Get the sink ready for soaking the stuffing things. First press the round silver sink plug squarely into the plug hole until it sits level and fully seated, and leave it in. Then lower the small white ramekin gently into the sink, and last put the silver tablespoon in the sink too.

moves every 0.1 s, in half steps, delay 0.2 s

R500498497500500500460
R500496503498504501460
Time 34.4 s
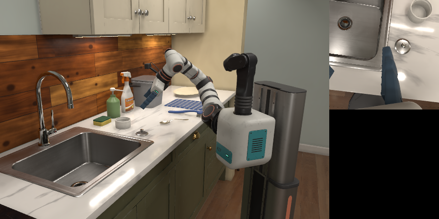C516 R479576570438574525510476597096e552566600

R497494512496512501460
R496490522494522502461
R496486532492528503500
R497484537491530504500
R495484538491532504500
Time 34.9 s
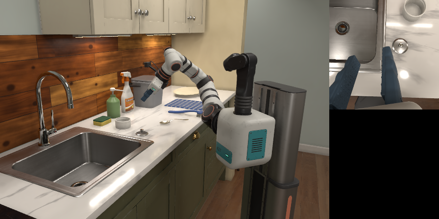C516 R478575575440575529522480596044e553564599

R495484538491534504500
R495482538491532504500
R495484538491532504500
R496484540494532505500
R496484540495532506500
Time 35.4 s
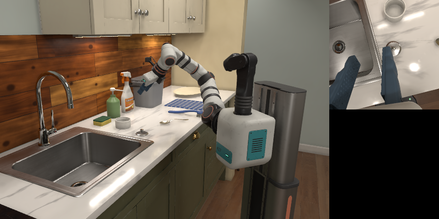C516 R477570587449576540553491584044e554559596

R497484537493532507500
R497486530494528505500
R499490523496520505500
R501494512498512504500
R500496503
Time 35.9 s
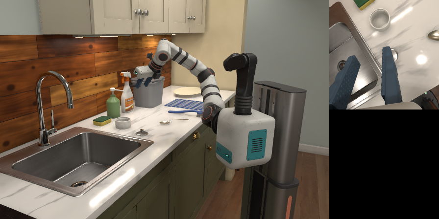C516 R476567597457577548574500567044e553555594

hold
hold
R500500497
hold
hold
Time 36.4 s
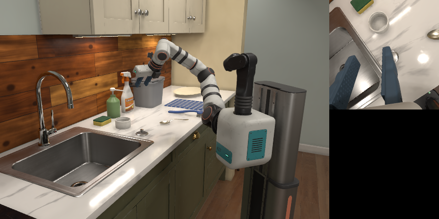C516 R476566598458577548576500565044e553554594

R500506497e498508501
R500516497e498518501
R499526498e498528501
R499534498e498536501
R500544497e498546504
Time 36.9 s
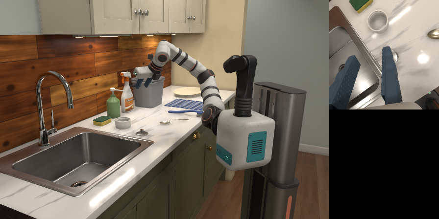C516 R476569598458577548576500565044e553556594

R500552497e496556508
R500552497e496556508
R500544497e497548502
R499540496e498542501
R499540496e498542501
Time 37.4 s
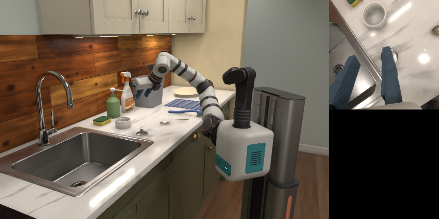C516 R476583598458577548576500566044e552572595

R500538497e500540500
R499538498e500542500
R499540498e498544501
R500542497e498546504
R500538497e498542501
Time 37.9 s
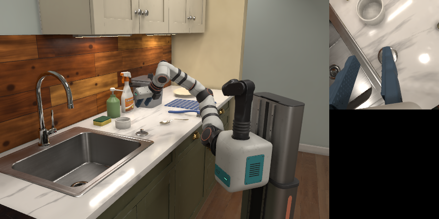C516 R476595598458577548576500566044e552583595

R500538497e498542501
R500538497e498542501
R500538497e498542501
R500536497e500540500
R499540498e498542501
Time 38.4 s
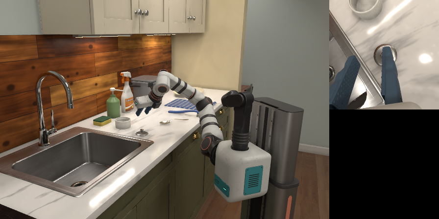C516 R476606598458577548576500566044e552594595

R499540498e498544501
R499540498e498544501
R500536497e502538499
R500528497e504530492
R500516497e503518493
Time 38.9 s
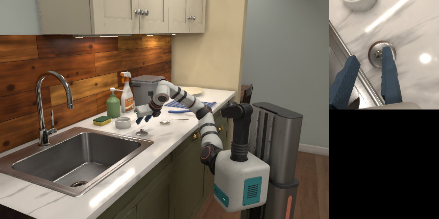C516 R476617598458577548576500566044e552605594

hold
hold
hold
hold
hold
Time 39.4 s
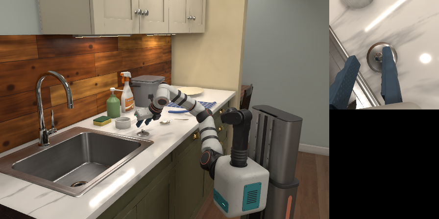C516 R476619598458577548576500566044e553607593

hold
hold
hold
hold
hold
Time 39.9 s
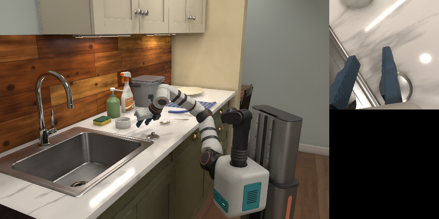C516 R476619598458577548576500566044e553607593

R518504484
R538508468
R550510457
R552514455
R539522465
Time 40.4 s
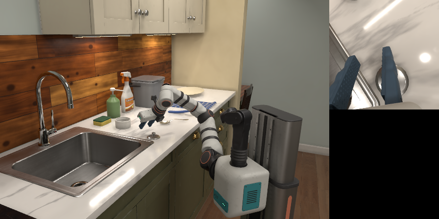C516 R483620592457576549575500566044e556609595

R524528478
R510528490
R502522496500500497460
R498512494500500497460
R497504492500500500460
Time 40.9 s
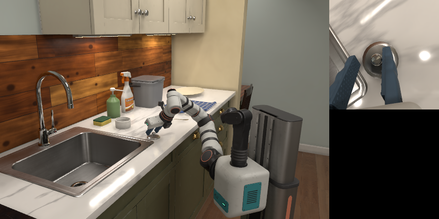C516 R489627587458576549575500566044e554617599

R497500492500500500461
hold
hold
R499496496
R501484492
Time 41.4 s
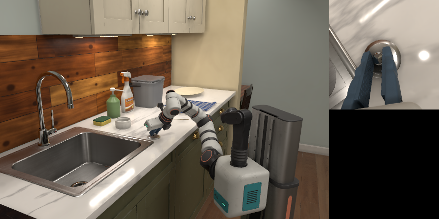C516 R489627587458577549575500566018e554616599

R505468489
R508462487
R508464487
R504478492
hold
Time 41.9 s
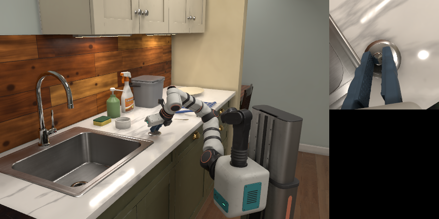C516 R490620584458577549575499566018e561605592

hold
R499498498
R500490497e500494503
R500474497e498478504
R500460497e498464501
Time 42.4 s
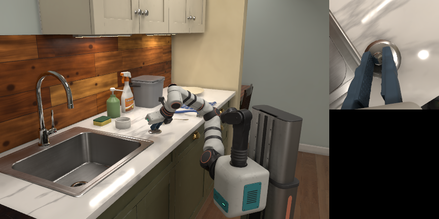C516 R490619584458577548575500566018e562604592

R499450498e502454496
R499450498e502456496
R500456497e500460500
R500462497501500502500e498464504
R500468497e496470508
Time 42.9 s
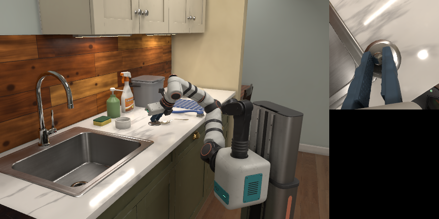C516 R490606584458577548575500566018e563592591

R500480497e493482510
hold
R498500497
hold
hold
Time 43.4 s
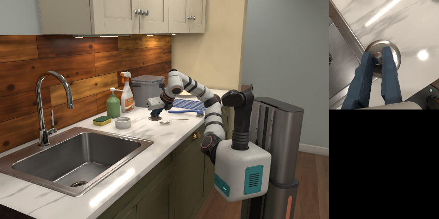C516 R490602584458576549575500566018e562587592

R496500495
R479508488499492498500
R458516476498484497500
R433528462498474494500
R419536452498468494500
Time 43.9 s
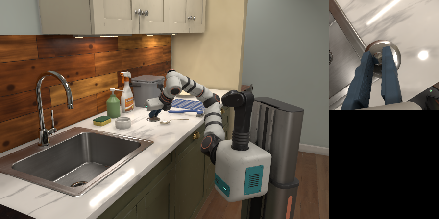C516 R486604582456577546572499570018e560586591

R412538450498466497500
R412540450496464498500
R413542451496464498500
R415544453496464498500
R416548455497464500500
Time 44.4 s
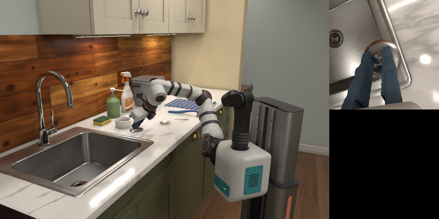C516 R462615569449581529547497588018e547581585

R418550455497464500500
R420552457496464501500
R421556458497464502500
R422558460497464502500
R422558460497466502500
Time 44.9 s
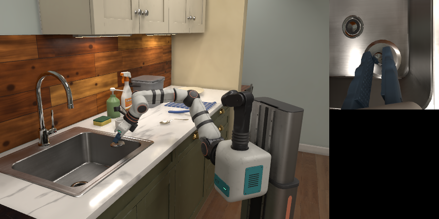C516 R440630558444583510516499599018e531580579

R423560462498466504500
R426560462499466506500
R430560464497468507500
R434560466497470507500
R439556470499472508500
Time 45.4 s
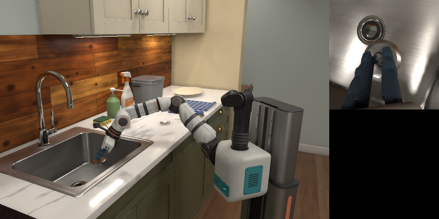C516 R421645548444582493488500599018e516585571

R445552471497474510500
R452548475497478510500
R458544479500480510500
R467534482499484508500
R478524486499488506500
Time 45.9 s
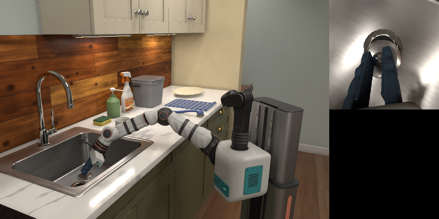C516 R404662540442578477463500593018e501600562

R490510493
R500500497500498503500
hold
hold
R502500499
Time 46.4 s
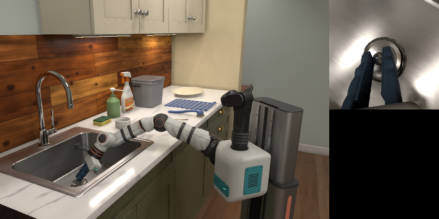C516 R401665538442577473458500591018e498604560

hold
R503504498
R505514496
R505520496
R502516499
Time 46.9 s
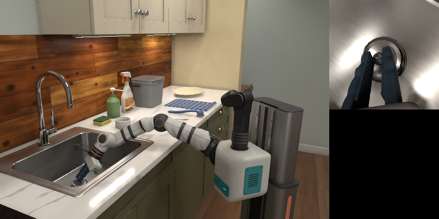C516 R401667538442577473458500591018e498604559

R502510499
R503506498
R503504498
R502506499
hold
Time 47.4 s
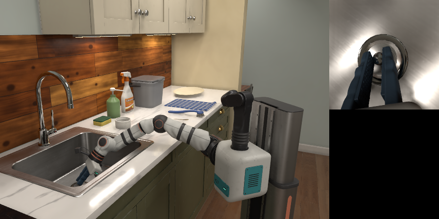C516 R401670538441576473458500591018e498605559

hold
R502504499500500500519
R502500499
hold
R502498499
R501494502
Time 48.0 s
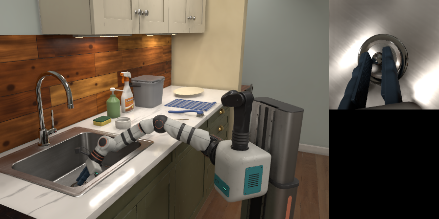C516 R401670538442577473458500591031e498606559

R502488506
R507476507
R512462506
R515458504
R514464502
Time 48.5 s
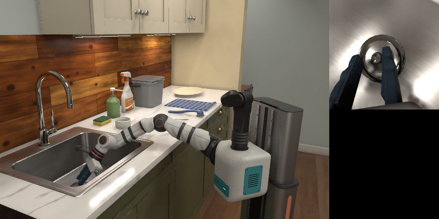C516 R402666540441576473458500591038e499603561

R508480501
hold
hold
hold
hold
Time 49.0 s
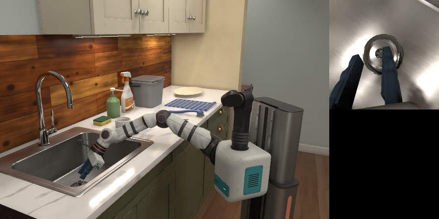C516 R404661540441576473458500591038e501601563

hold
R504496499
hold
hold
R503498498
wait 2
R507480517500506497496
R514458537501514494500
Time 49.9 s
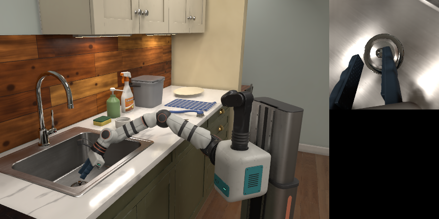C516 R404661540441576473458500591038e501600563

R523440555501520494500
R526430567503524493500
R529426575503528493500
R532426578503530493500
R534430579501530494500
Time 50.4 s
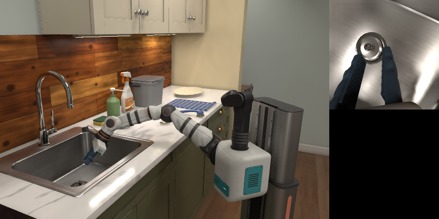C516 R409645556441580485476501597034e508594570

R536432580501530494500
R538436584501530494500
R539438585502530496500
R541444588502532496500
R544452589502532496500
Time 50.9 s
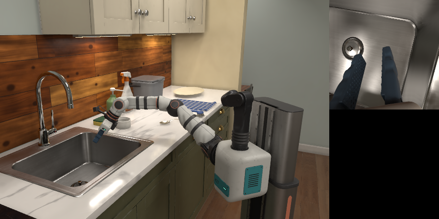C516 R418629576442582499500501600034e515591576

R547460592502532499500
R547464597502532499500
R548470598502532499500
R547476592503530500500
R541482574503524500500
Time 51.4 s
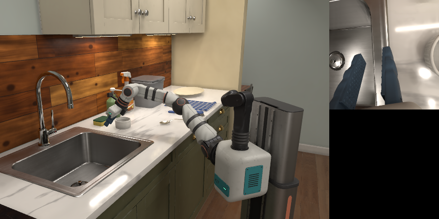C516 R430617604446582517532501595034e523591583

R530488552502518499500
R516494526502510499500
R505498506
R502498499
hold
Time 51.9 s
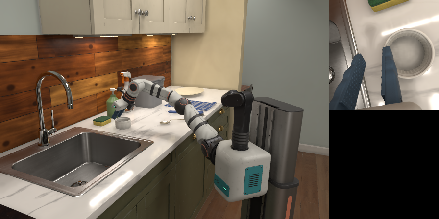C516 R437614617448582525544500590034e525592585

R503502498
R504520499
R504536502
R503540500
R503536498
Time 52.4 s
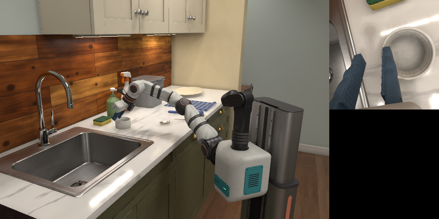C516 R437618617449582525544500590034e527593587

R502528496
R500518497500500500466
R502510496
R501502494
hold
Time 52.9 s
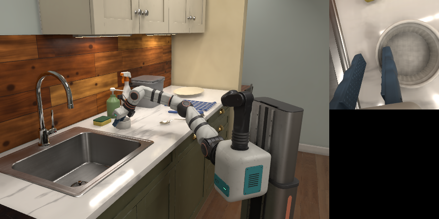C516 R437625617449582526544500590016e528596590

R501500494
R501500494
hold
hold
R500496497
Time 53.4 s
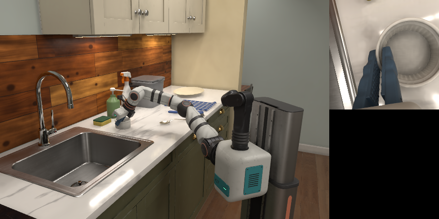C516 R437625616449582526544499590008e528596590

R500478497
R502458499
R502446499
R503450498
R502468496
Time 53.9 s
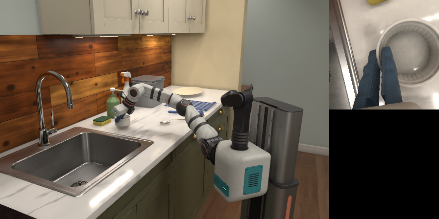C516 R437618616449582525544500590008e526593587

hold
hold
hold
hold
hold
hold
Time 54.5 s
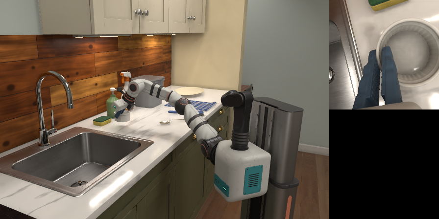C516 R437614616449582525544500590008e525591585

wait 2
R493496473500496500500
R481494447501490502500
R469492423503484500500
R462492406500482500500
R460496400501480502500
R461500398501480502500
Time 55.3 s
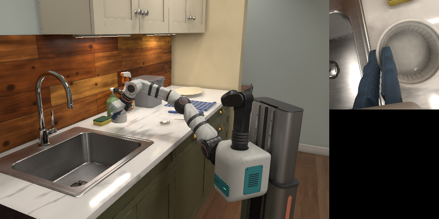C516 R431614604447582521537499593008e522588580

R462506399500480503500
R460516400500480503500
R461530408501482504500
R462546416500486503500
R468566435497490502500
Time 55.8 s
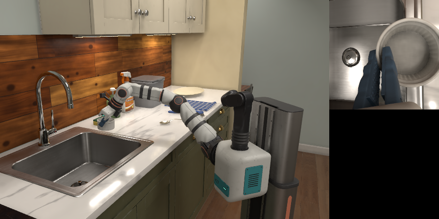C516 R420617577443581512520499598008e516585570

R472584454497492502500
R480594472498496501500
R485598486500500500500
R488600494500502497500
R492598499500504497500
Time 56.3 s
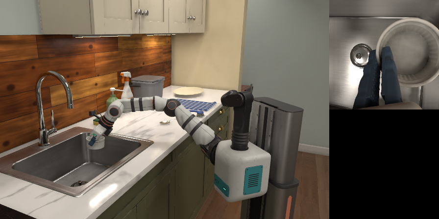C516 R412639563442581507513501599008e509590567

R497584502502504499500
R502566503
R504546502
R503530500
R503520500
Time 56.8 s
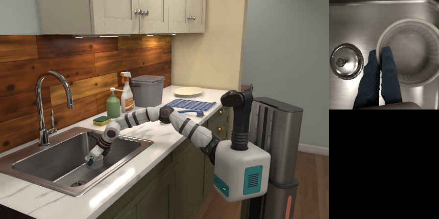C516 R409661563443582509516500599008e504597566

R503514500
R503510498
R503508498
hold
hold
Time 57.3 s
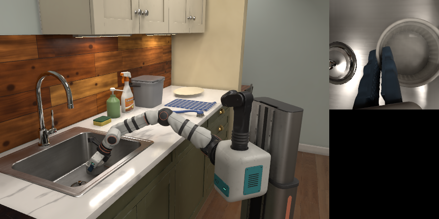C516 R409667563443582509516500599008e503599566

hold
R503500500498500501520
R503498500
hold
hold
R501494502
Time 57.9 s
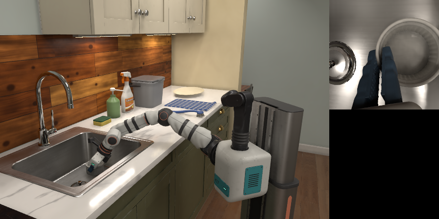C516 R410668563443582509515500599027e503599566

R504488505
R504474505
R503458500
R503454498
R503462498
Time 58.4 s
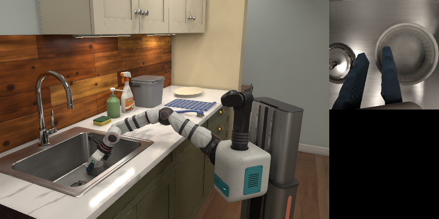C516 R410662564443582509515500599028e504598567

R502478499
hold
hold
R502498499
R504496499500502500503
R519492499500508497500
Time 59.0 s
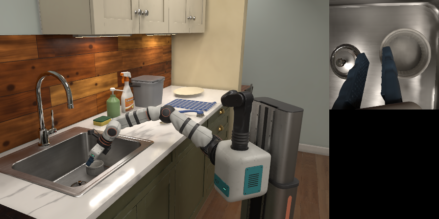C516 R410657564443582509515500599028e505596567

R536488496500514497500
R557486494499522496500
R573488495501528494500
R574494501503532493500
R572502505503534493500
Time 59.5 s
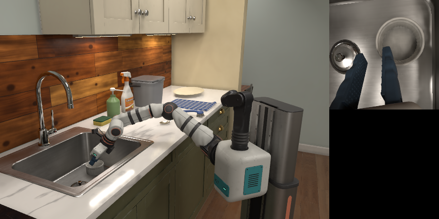C516 R417655564446583514526500597031e509591568

R566512507504534495500
R559516507504532495500
R546514509504526495500
R530510508502520496500
R516506506
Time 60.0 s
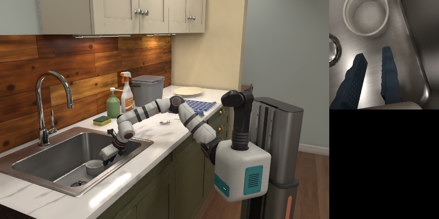C516 R435657565456584531553496585031e516585570

hold
hold
hold
R502496499
R502492499e500494500
R502486499e498486501
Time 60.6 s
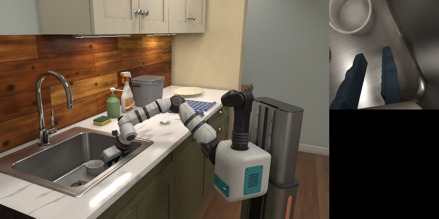C516 R439658566460585535560495580031e516584570

R502480496e498480501
R503474498e500476500
R502468499e500470500
R502462499e498464501
R502456499e501460502
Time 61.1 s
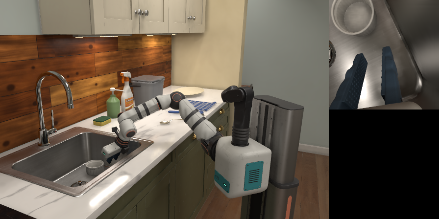C516 R439652566461585535560495580031e516578570

R502450499e501458502
R502446499e504456502
R502450499e503458500
R502456499e501460502
R502460499e498462501
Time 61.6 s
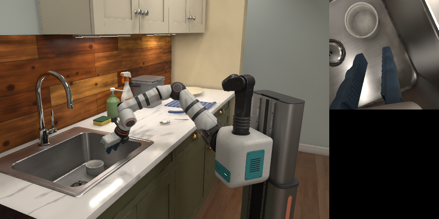C516 R439640566460585535560495580031e517568570

R502460499e498462501
R502458499e498460501
R502456499e498458501
R502456499e498458501
R502456499e500458500
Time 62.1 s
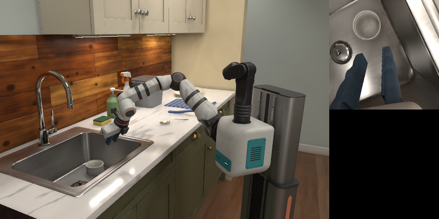C516 R439628566461585535560495580031e517554570

R502454499e501458502
R502456499e500460500
R502456499e500460500
R502458499e500460500
R502460499e498460501
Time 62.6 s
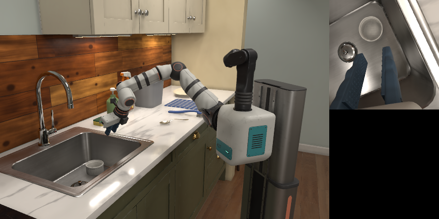C516 R439617566461585535560495580031e517545570

R503458498e498458501
R503454498e501458502
R502454499e501460502
R502458499e498462501
R502460499e498462501
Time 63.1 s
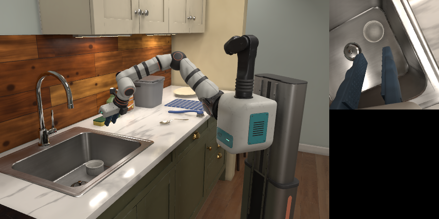C516 R439605566460585535560495580031e517533570

R502458499e500460500
R503458498e498460501
R503456498e500458500
R502456499e500458500
R502456499e498458501
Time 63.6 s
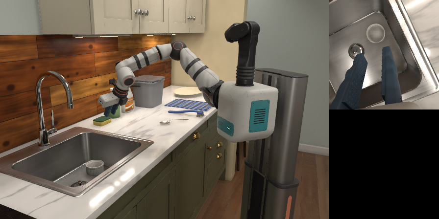C516 R439593566461585535560495580031e517519570

R502454499e501458502
R502454499e501458502
R503454498e501458502
R503458498e498460501
R502458499e498460501
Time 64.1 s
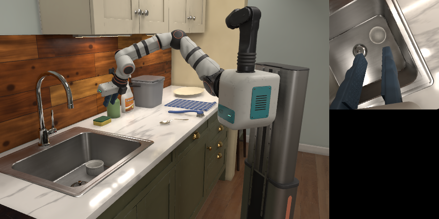C516 R439582566461585535560495580031e517510570

R502456499e498460501
R503456498e501460502
R503458498e501460502
R502456499e498460501
R502458499e498460501
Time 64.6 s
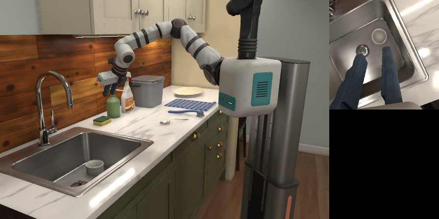C516 R439570566461585535560495580031e517498570

R503464498e498462501
R503470498e496464501
R502476499e497474502
R502482499e498484501
R502488499
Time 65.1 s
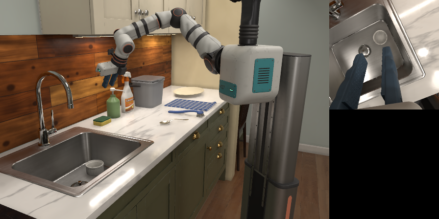C516 R439560566460585535560495580031e516485569

R503494498
hold
hold
R514504505500508500500
R528514512500518500500
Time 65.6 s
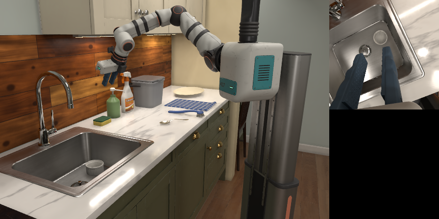C516 R439559566460585535560495580031e516485570

R538524522499526498500
R545530529500532497500
R547534535500534497500
R544536537498534497500
R544536540498534497500
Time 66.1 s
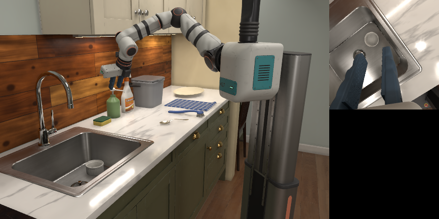C516 R448566573472586543578494563031e517488574

R544538540500534497500
R542538541500534497500
R540538542498536497500
R540540542499534498500
R540540542500534497500
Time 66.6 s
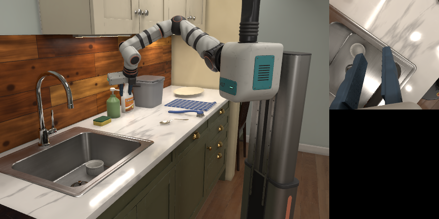C516 R459577585489587548594493534031e518496583

R540540545500534497500
R540540545500534497500
R540538545502534499500
R542538544503534498500
R543538546503534498500
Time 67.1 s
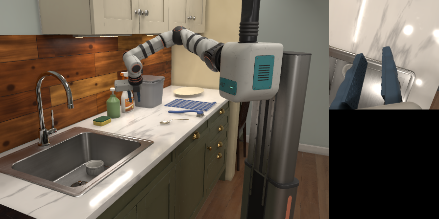C516 R470588598506587548600492503031e521508591

R541540547503534498500
R543540546502534499500
R543538546503534500500
R546538546504534499500
R547536548504534499500
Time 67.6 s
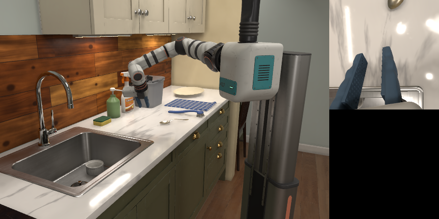C516 R480600611522587545595491470031e526521597

R546536546504534499500
R548536542504534499500
R550536543506532501500
R552534544506532501500
R554532545507534503500
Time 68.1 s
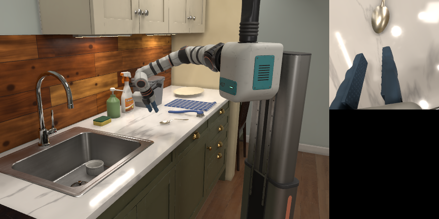C516 R491609622535585539582492444031e529529599

R558530547507534503500e504500502
R560528546508532504500e504500502
R556524544506530505500e518520504
R548520532505524504500
R537514520504518502500
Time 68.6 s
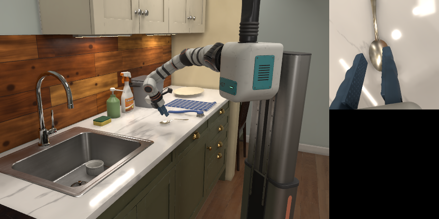C516 R508619637545584530558498419031e533533600

R520504508
R506498498
hold
hold
R503498498
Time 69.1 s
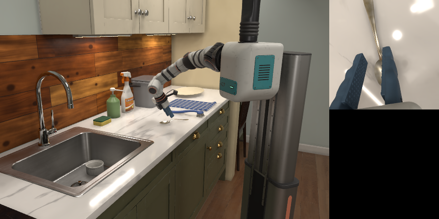C516 R512622640546584527551500414031e535536601

hold
R508502501
R518512512501502502500
R521520515
R514526509
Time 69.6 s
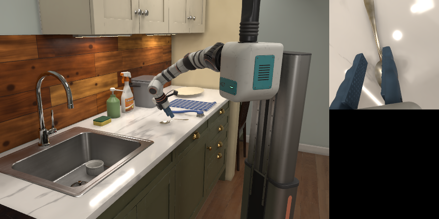C516 R514623642546585527551500414031e536538601

R507526500
R502520496
R499512498
R497504502
R497500502
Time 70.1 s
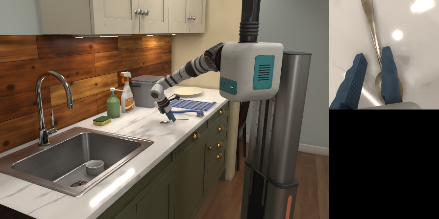C516 R516629644546585527550500414031e538546599

hold
hold
hold
R502496496500500500469
hold
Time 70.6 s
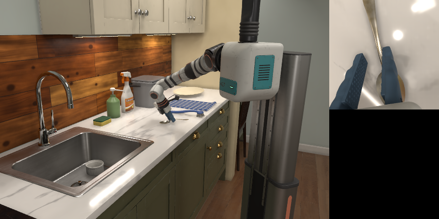C516 R515630644546585527551500414031e537548598

hold
R500498497
hold
hold
hold
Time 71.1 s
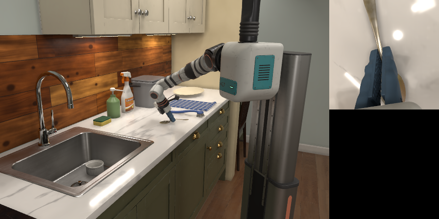C516 R515630645546585527551500414006e537548598

hold
R499488496
R496474495
R494462492
R493460490
R496470491
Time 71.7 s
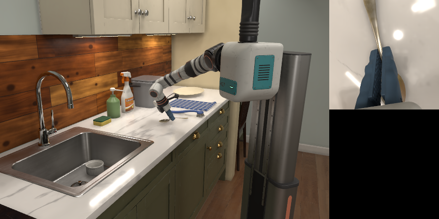C516 R514625644546585527551501414006e537543600

R500484493
hold
hold
hold
hold
hold
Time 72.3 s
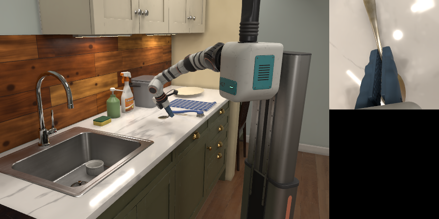C516 R513622643546585527551500414006e536539600

R504494495
hold
R502496496
hold
hold
R485492486499490498500
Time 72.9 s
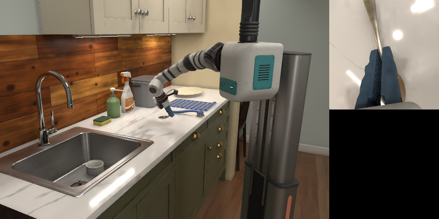C516 R513622643546585527551500414006e536538600

R468488476499480498500
R451486466497472500500
R441486459496468498500
R441488456494466499500
R444490456496464501500
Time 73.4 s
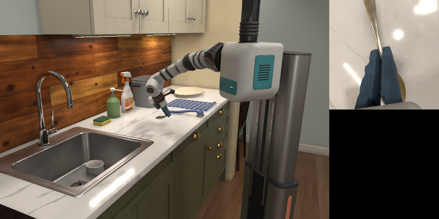C516 R506620639543585532562499421006e535538600

R447492457497464502500
R447494454497464502500
R449494453496464501500
R448494456497462502500
R451494456497464502500
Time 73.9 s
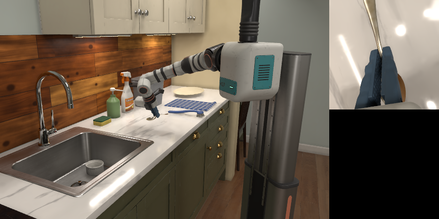C516 R489618626529586542586496450006e533543598

R453496455497464502500
R452496453497464502500
R452496453498464504500
R453496455498464504500
R454496454498462504500
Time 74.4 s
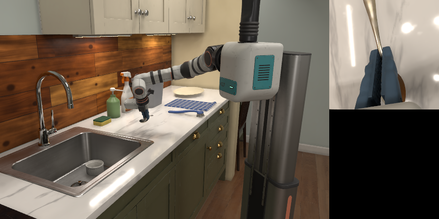C516 R475616614512588547598496483006e531549596

R454496454498464504500
R454496454500464503500
R454498454500464503500
R456498453500464503500
R456498453500464503500
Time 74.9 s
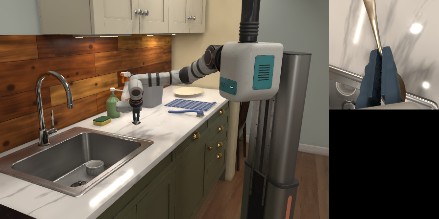C516 R462616602493588546598499518006e529556591

R456498453500462503500
R456498453500462503500
R458500452501464504500
R458502452501464504500
R458504452500464503500
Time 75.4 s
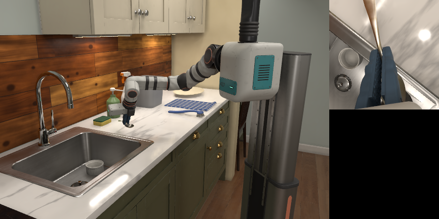C516 R449616590476588541586500551006e526563585

R458506452500464503500
R458510452499464506500
R459514453501462504500
R459516450500462503500
R461520449500464503500
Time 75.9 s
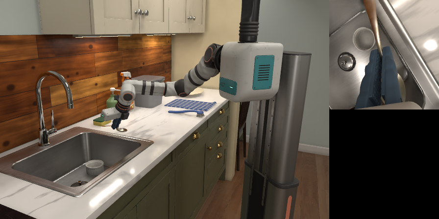C516 R437618577461587530563502578006e523568577

R461522449500464503500
R459524450501464504500
R460526448501464504500
R460528448502464503500
R463528448504464505500
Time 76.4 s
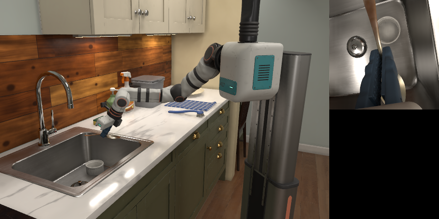C516 R425624563451586515532502595006e517571567

R471522457504472505500
R481514470502480503500
R491506484
R501502494
hold
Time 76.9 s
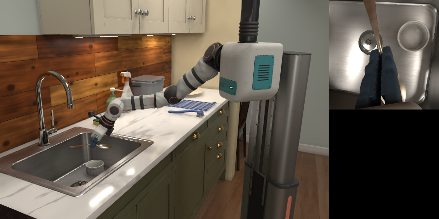C516 R417631552446584504507499600006e511570558

hold
hold
R503496498500498500500
R502500499
R503512500e498512501
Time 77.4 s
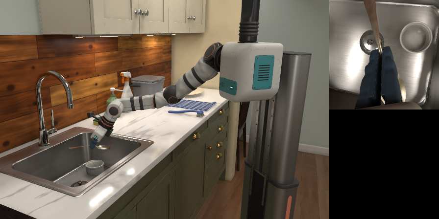C516 R417631552446584504506500600006e511570558

R503524498e501528502
R503538498e500538500
R502546499e498538497
R502546499e499540498
R502542499e500540500
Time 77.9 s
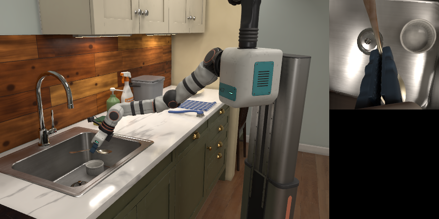C516 R417640552446584503506500600006e511577558

R504540499e500540500
R504536499e500538500
R503532500e501538502
R502536499e498540501
R502540499e500540500
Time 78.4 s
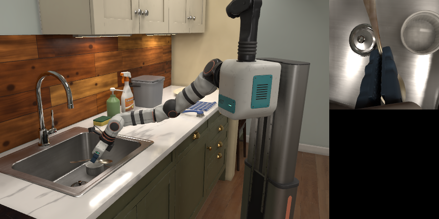C516 R417651552446584503506500600006e511588558

R502538499e500540500
R503536498e501540502
R504532499e502540503
R503522500e502538506
hold
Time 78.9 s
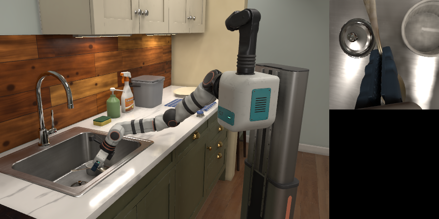C516 R417662552446584503506500600006e511600558

hold
hold
hold
hold
R503514498
R503528498
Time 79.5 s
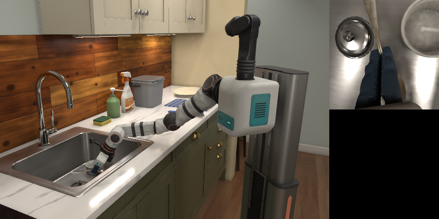C516 R417663552446584503506500600006e511602558

R502528499
R502522499
R503514498
R503510498
R503510500
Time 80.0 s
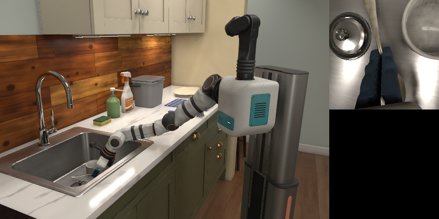C516 R417670552446584503506500600006e509601556

R503508500
hold
hold
hold
hold
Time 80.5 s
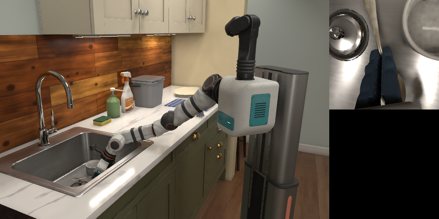C516 R417672552446584503506500600006e508601555

hold
R501498502
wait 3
R503498500500500500524
R503496500
hold
hold
R504496502
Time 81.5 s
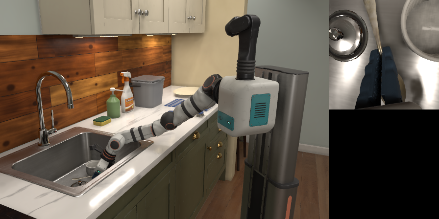C516 R416672552446584503506500600019e508600555

R504488505
R502458503
R504428499500502500540
R512408499500502500540
R518398497500500500540
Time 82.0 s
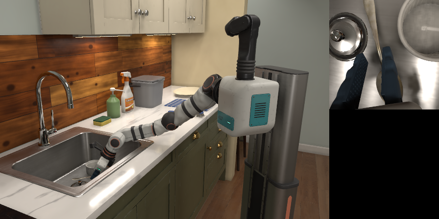C516 R417666553446584503506500600030e511602559

R521396495500500500540
R524398495500500500540
R526400496502500499526
R529404496
R528422497
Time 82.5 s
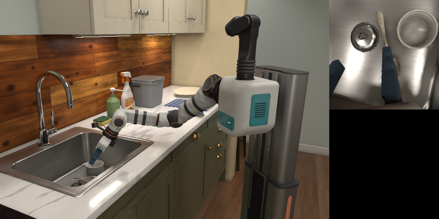C516 R422638553445584503506500600095e515600570

R522446496
R512472496
hold
R502498499
hold
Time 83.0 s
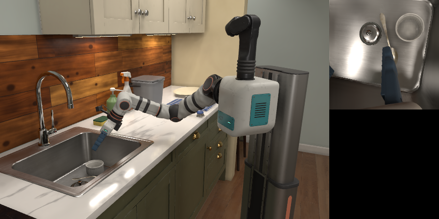C516 R427623552446584504506499600096e515597574

hold
hold
R502498499
hold
hold
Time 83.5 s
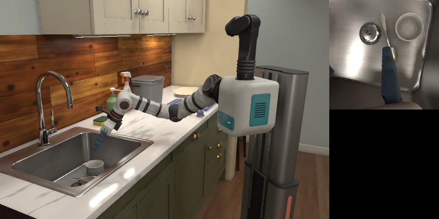C516 R427623552446584504506499600096e515596574

hold
hold
hold
hold
hold
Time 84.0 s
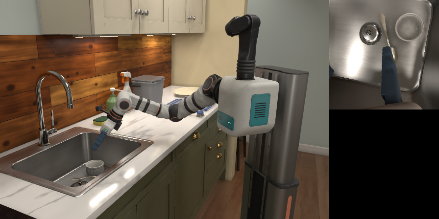C516 R427623552446584504506499600096e515596574

hold
hold
hold
hold
hold
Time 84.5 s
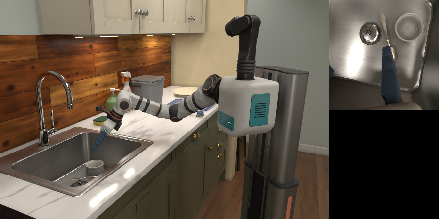C516 R427623552446584504506499600096e515596574

done
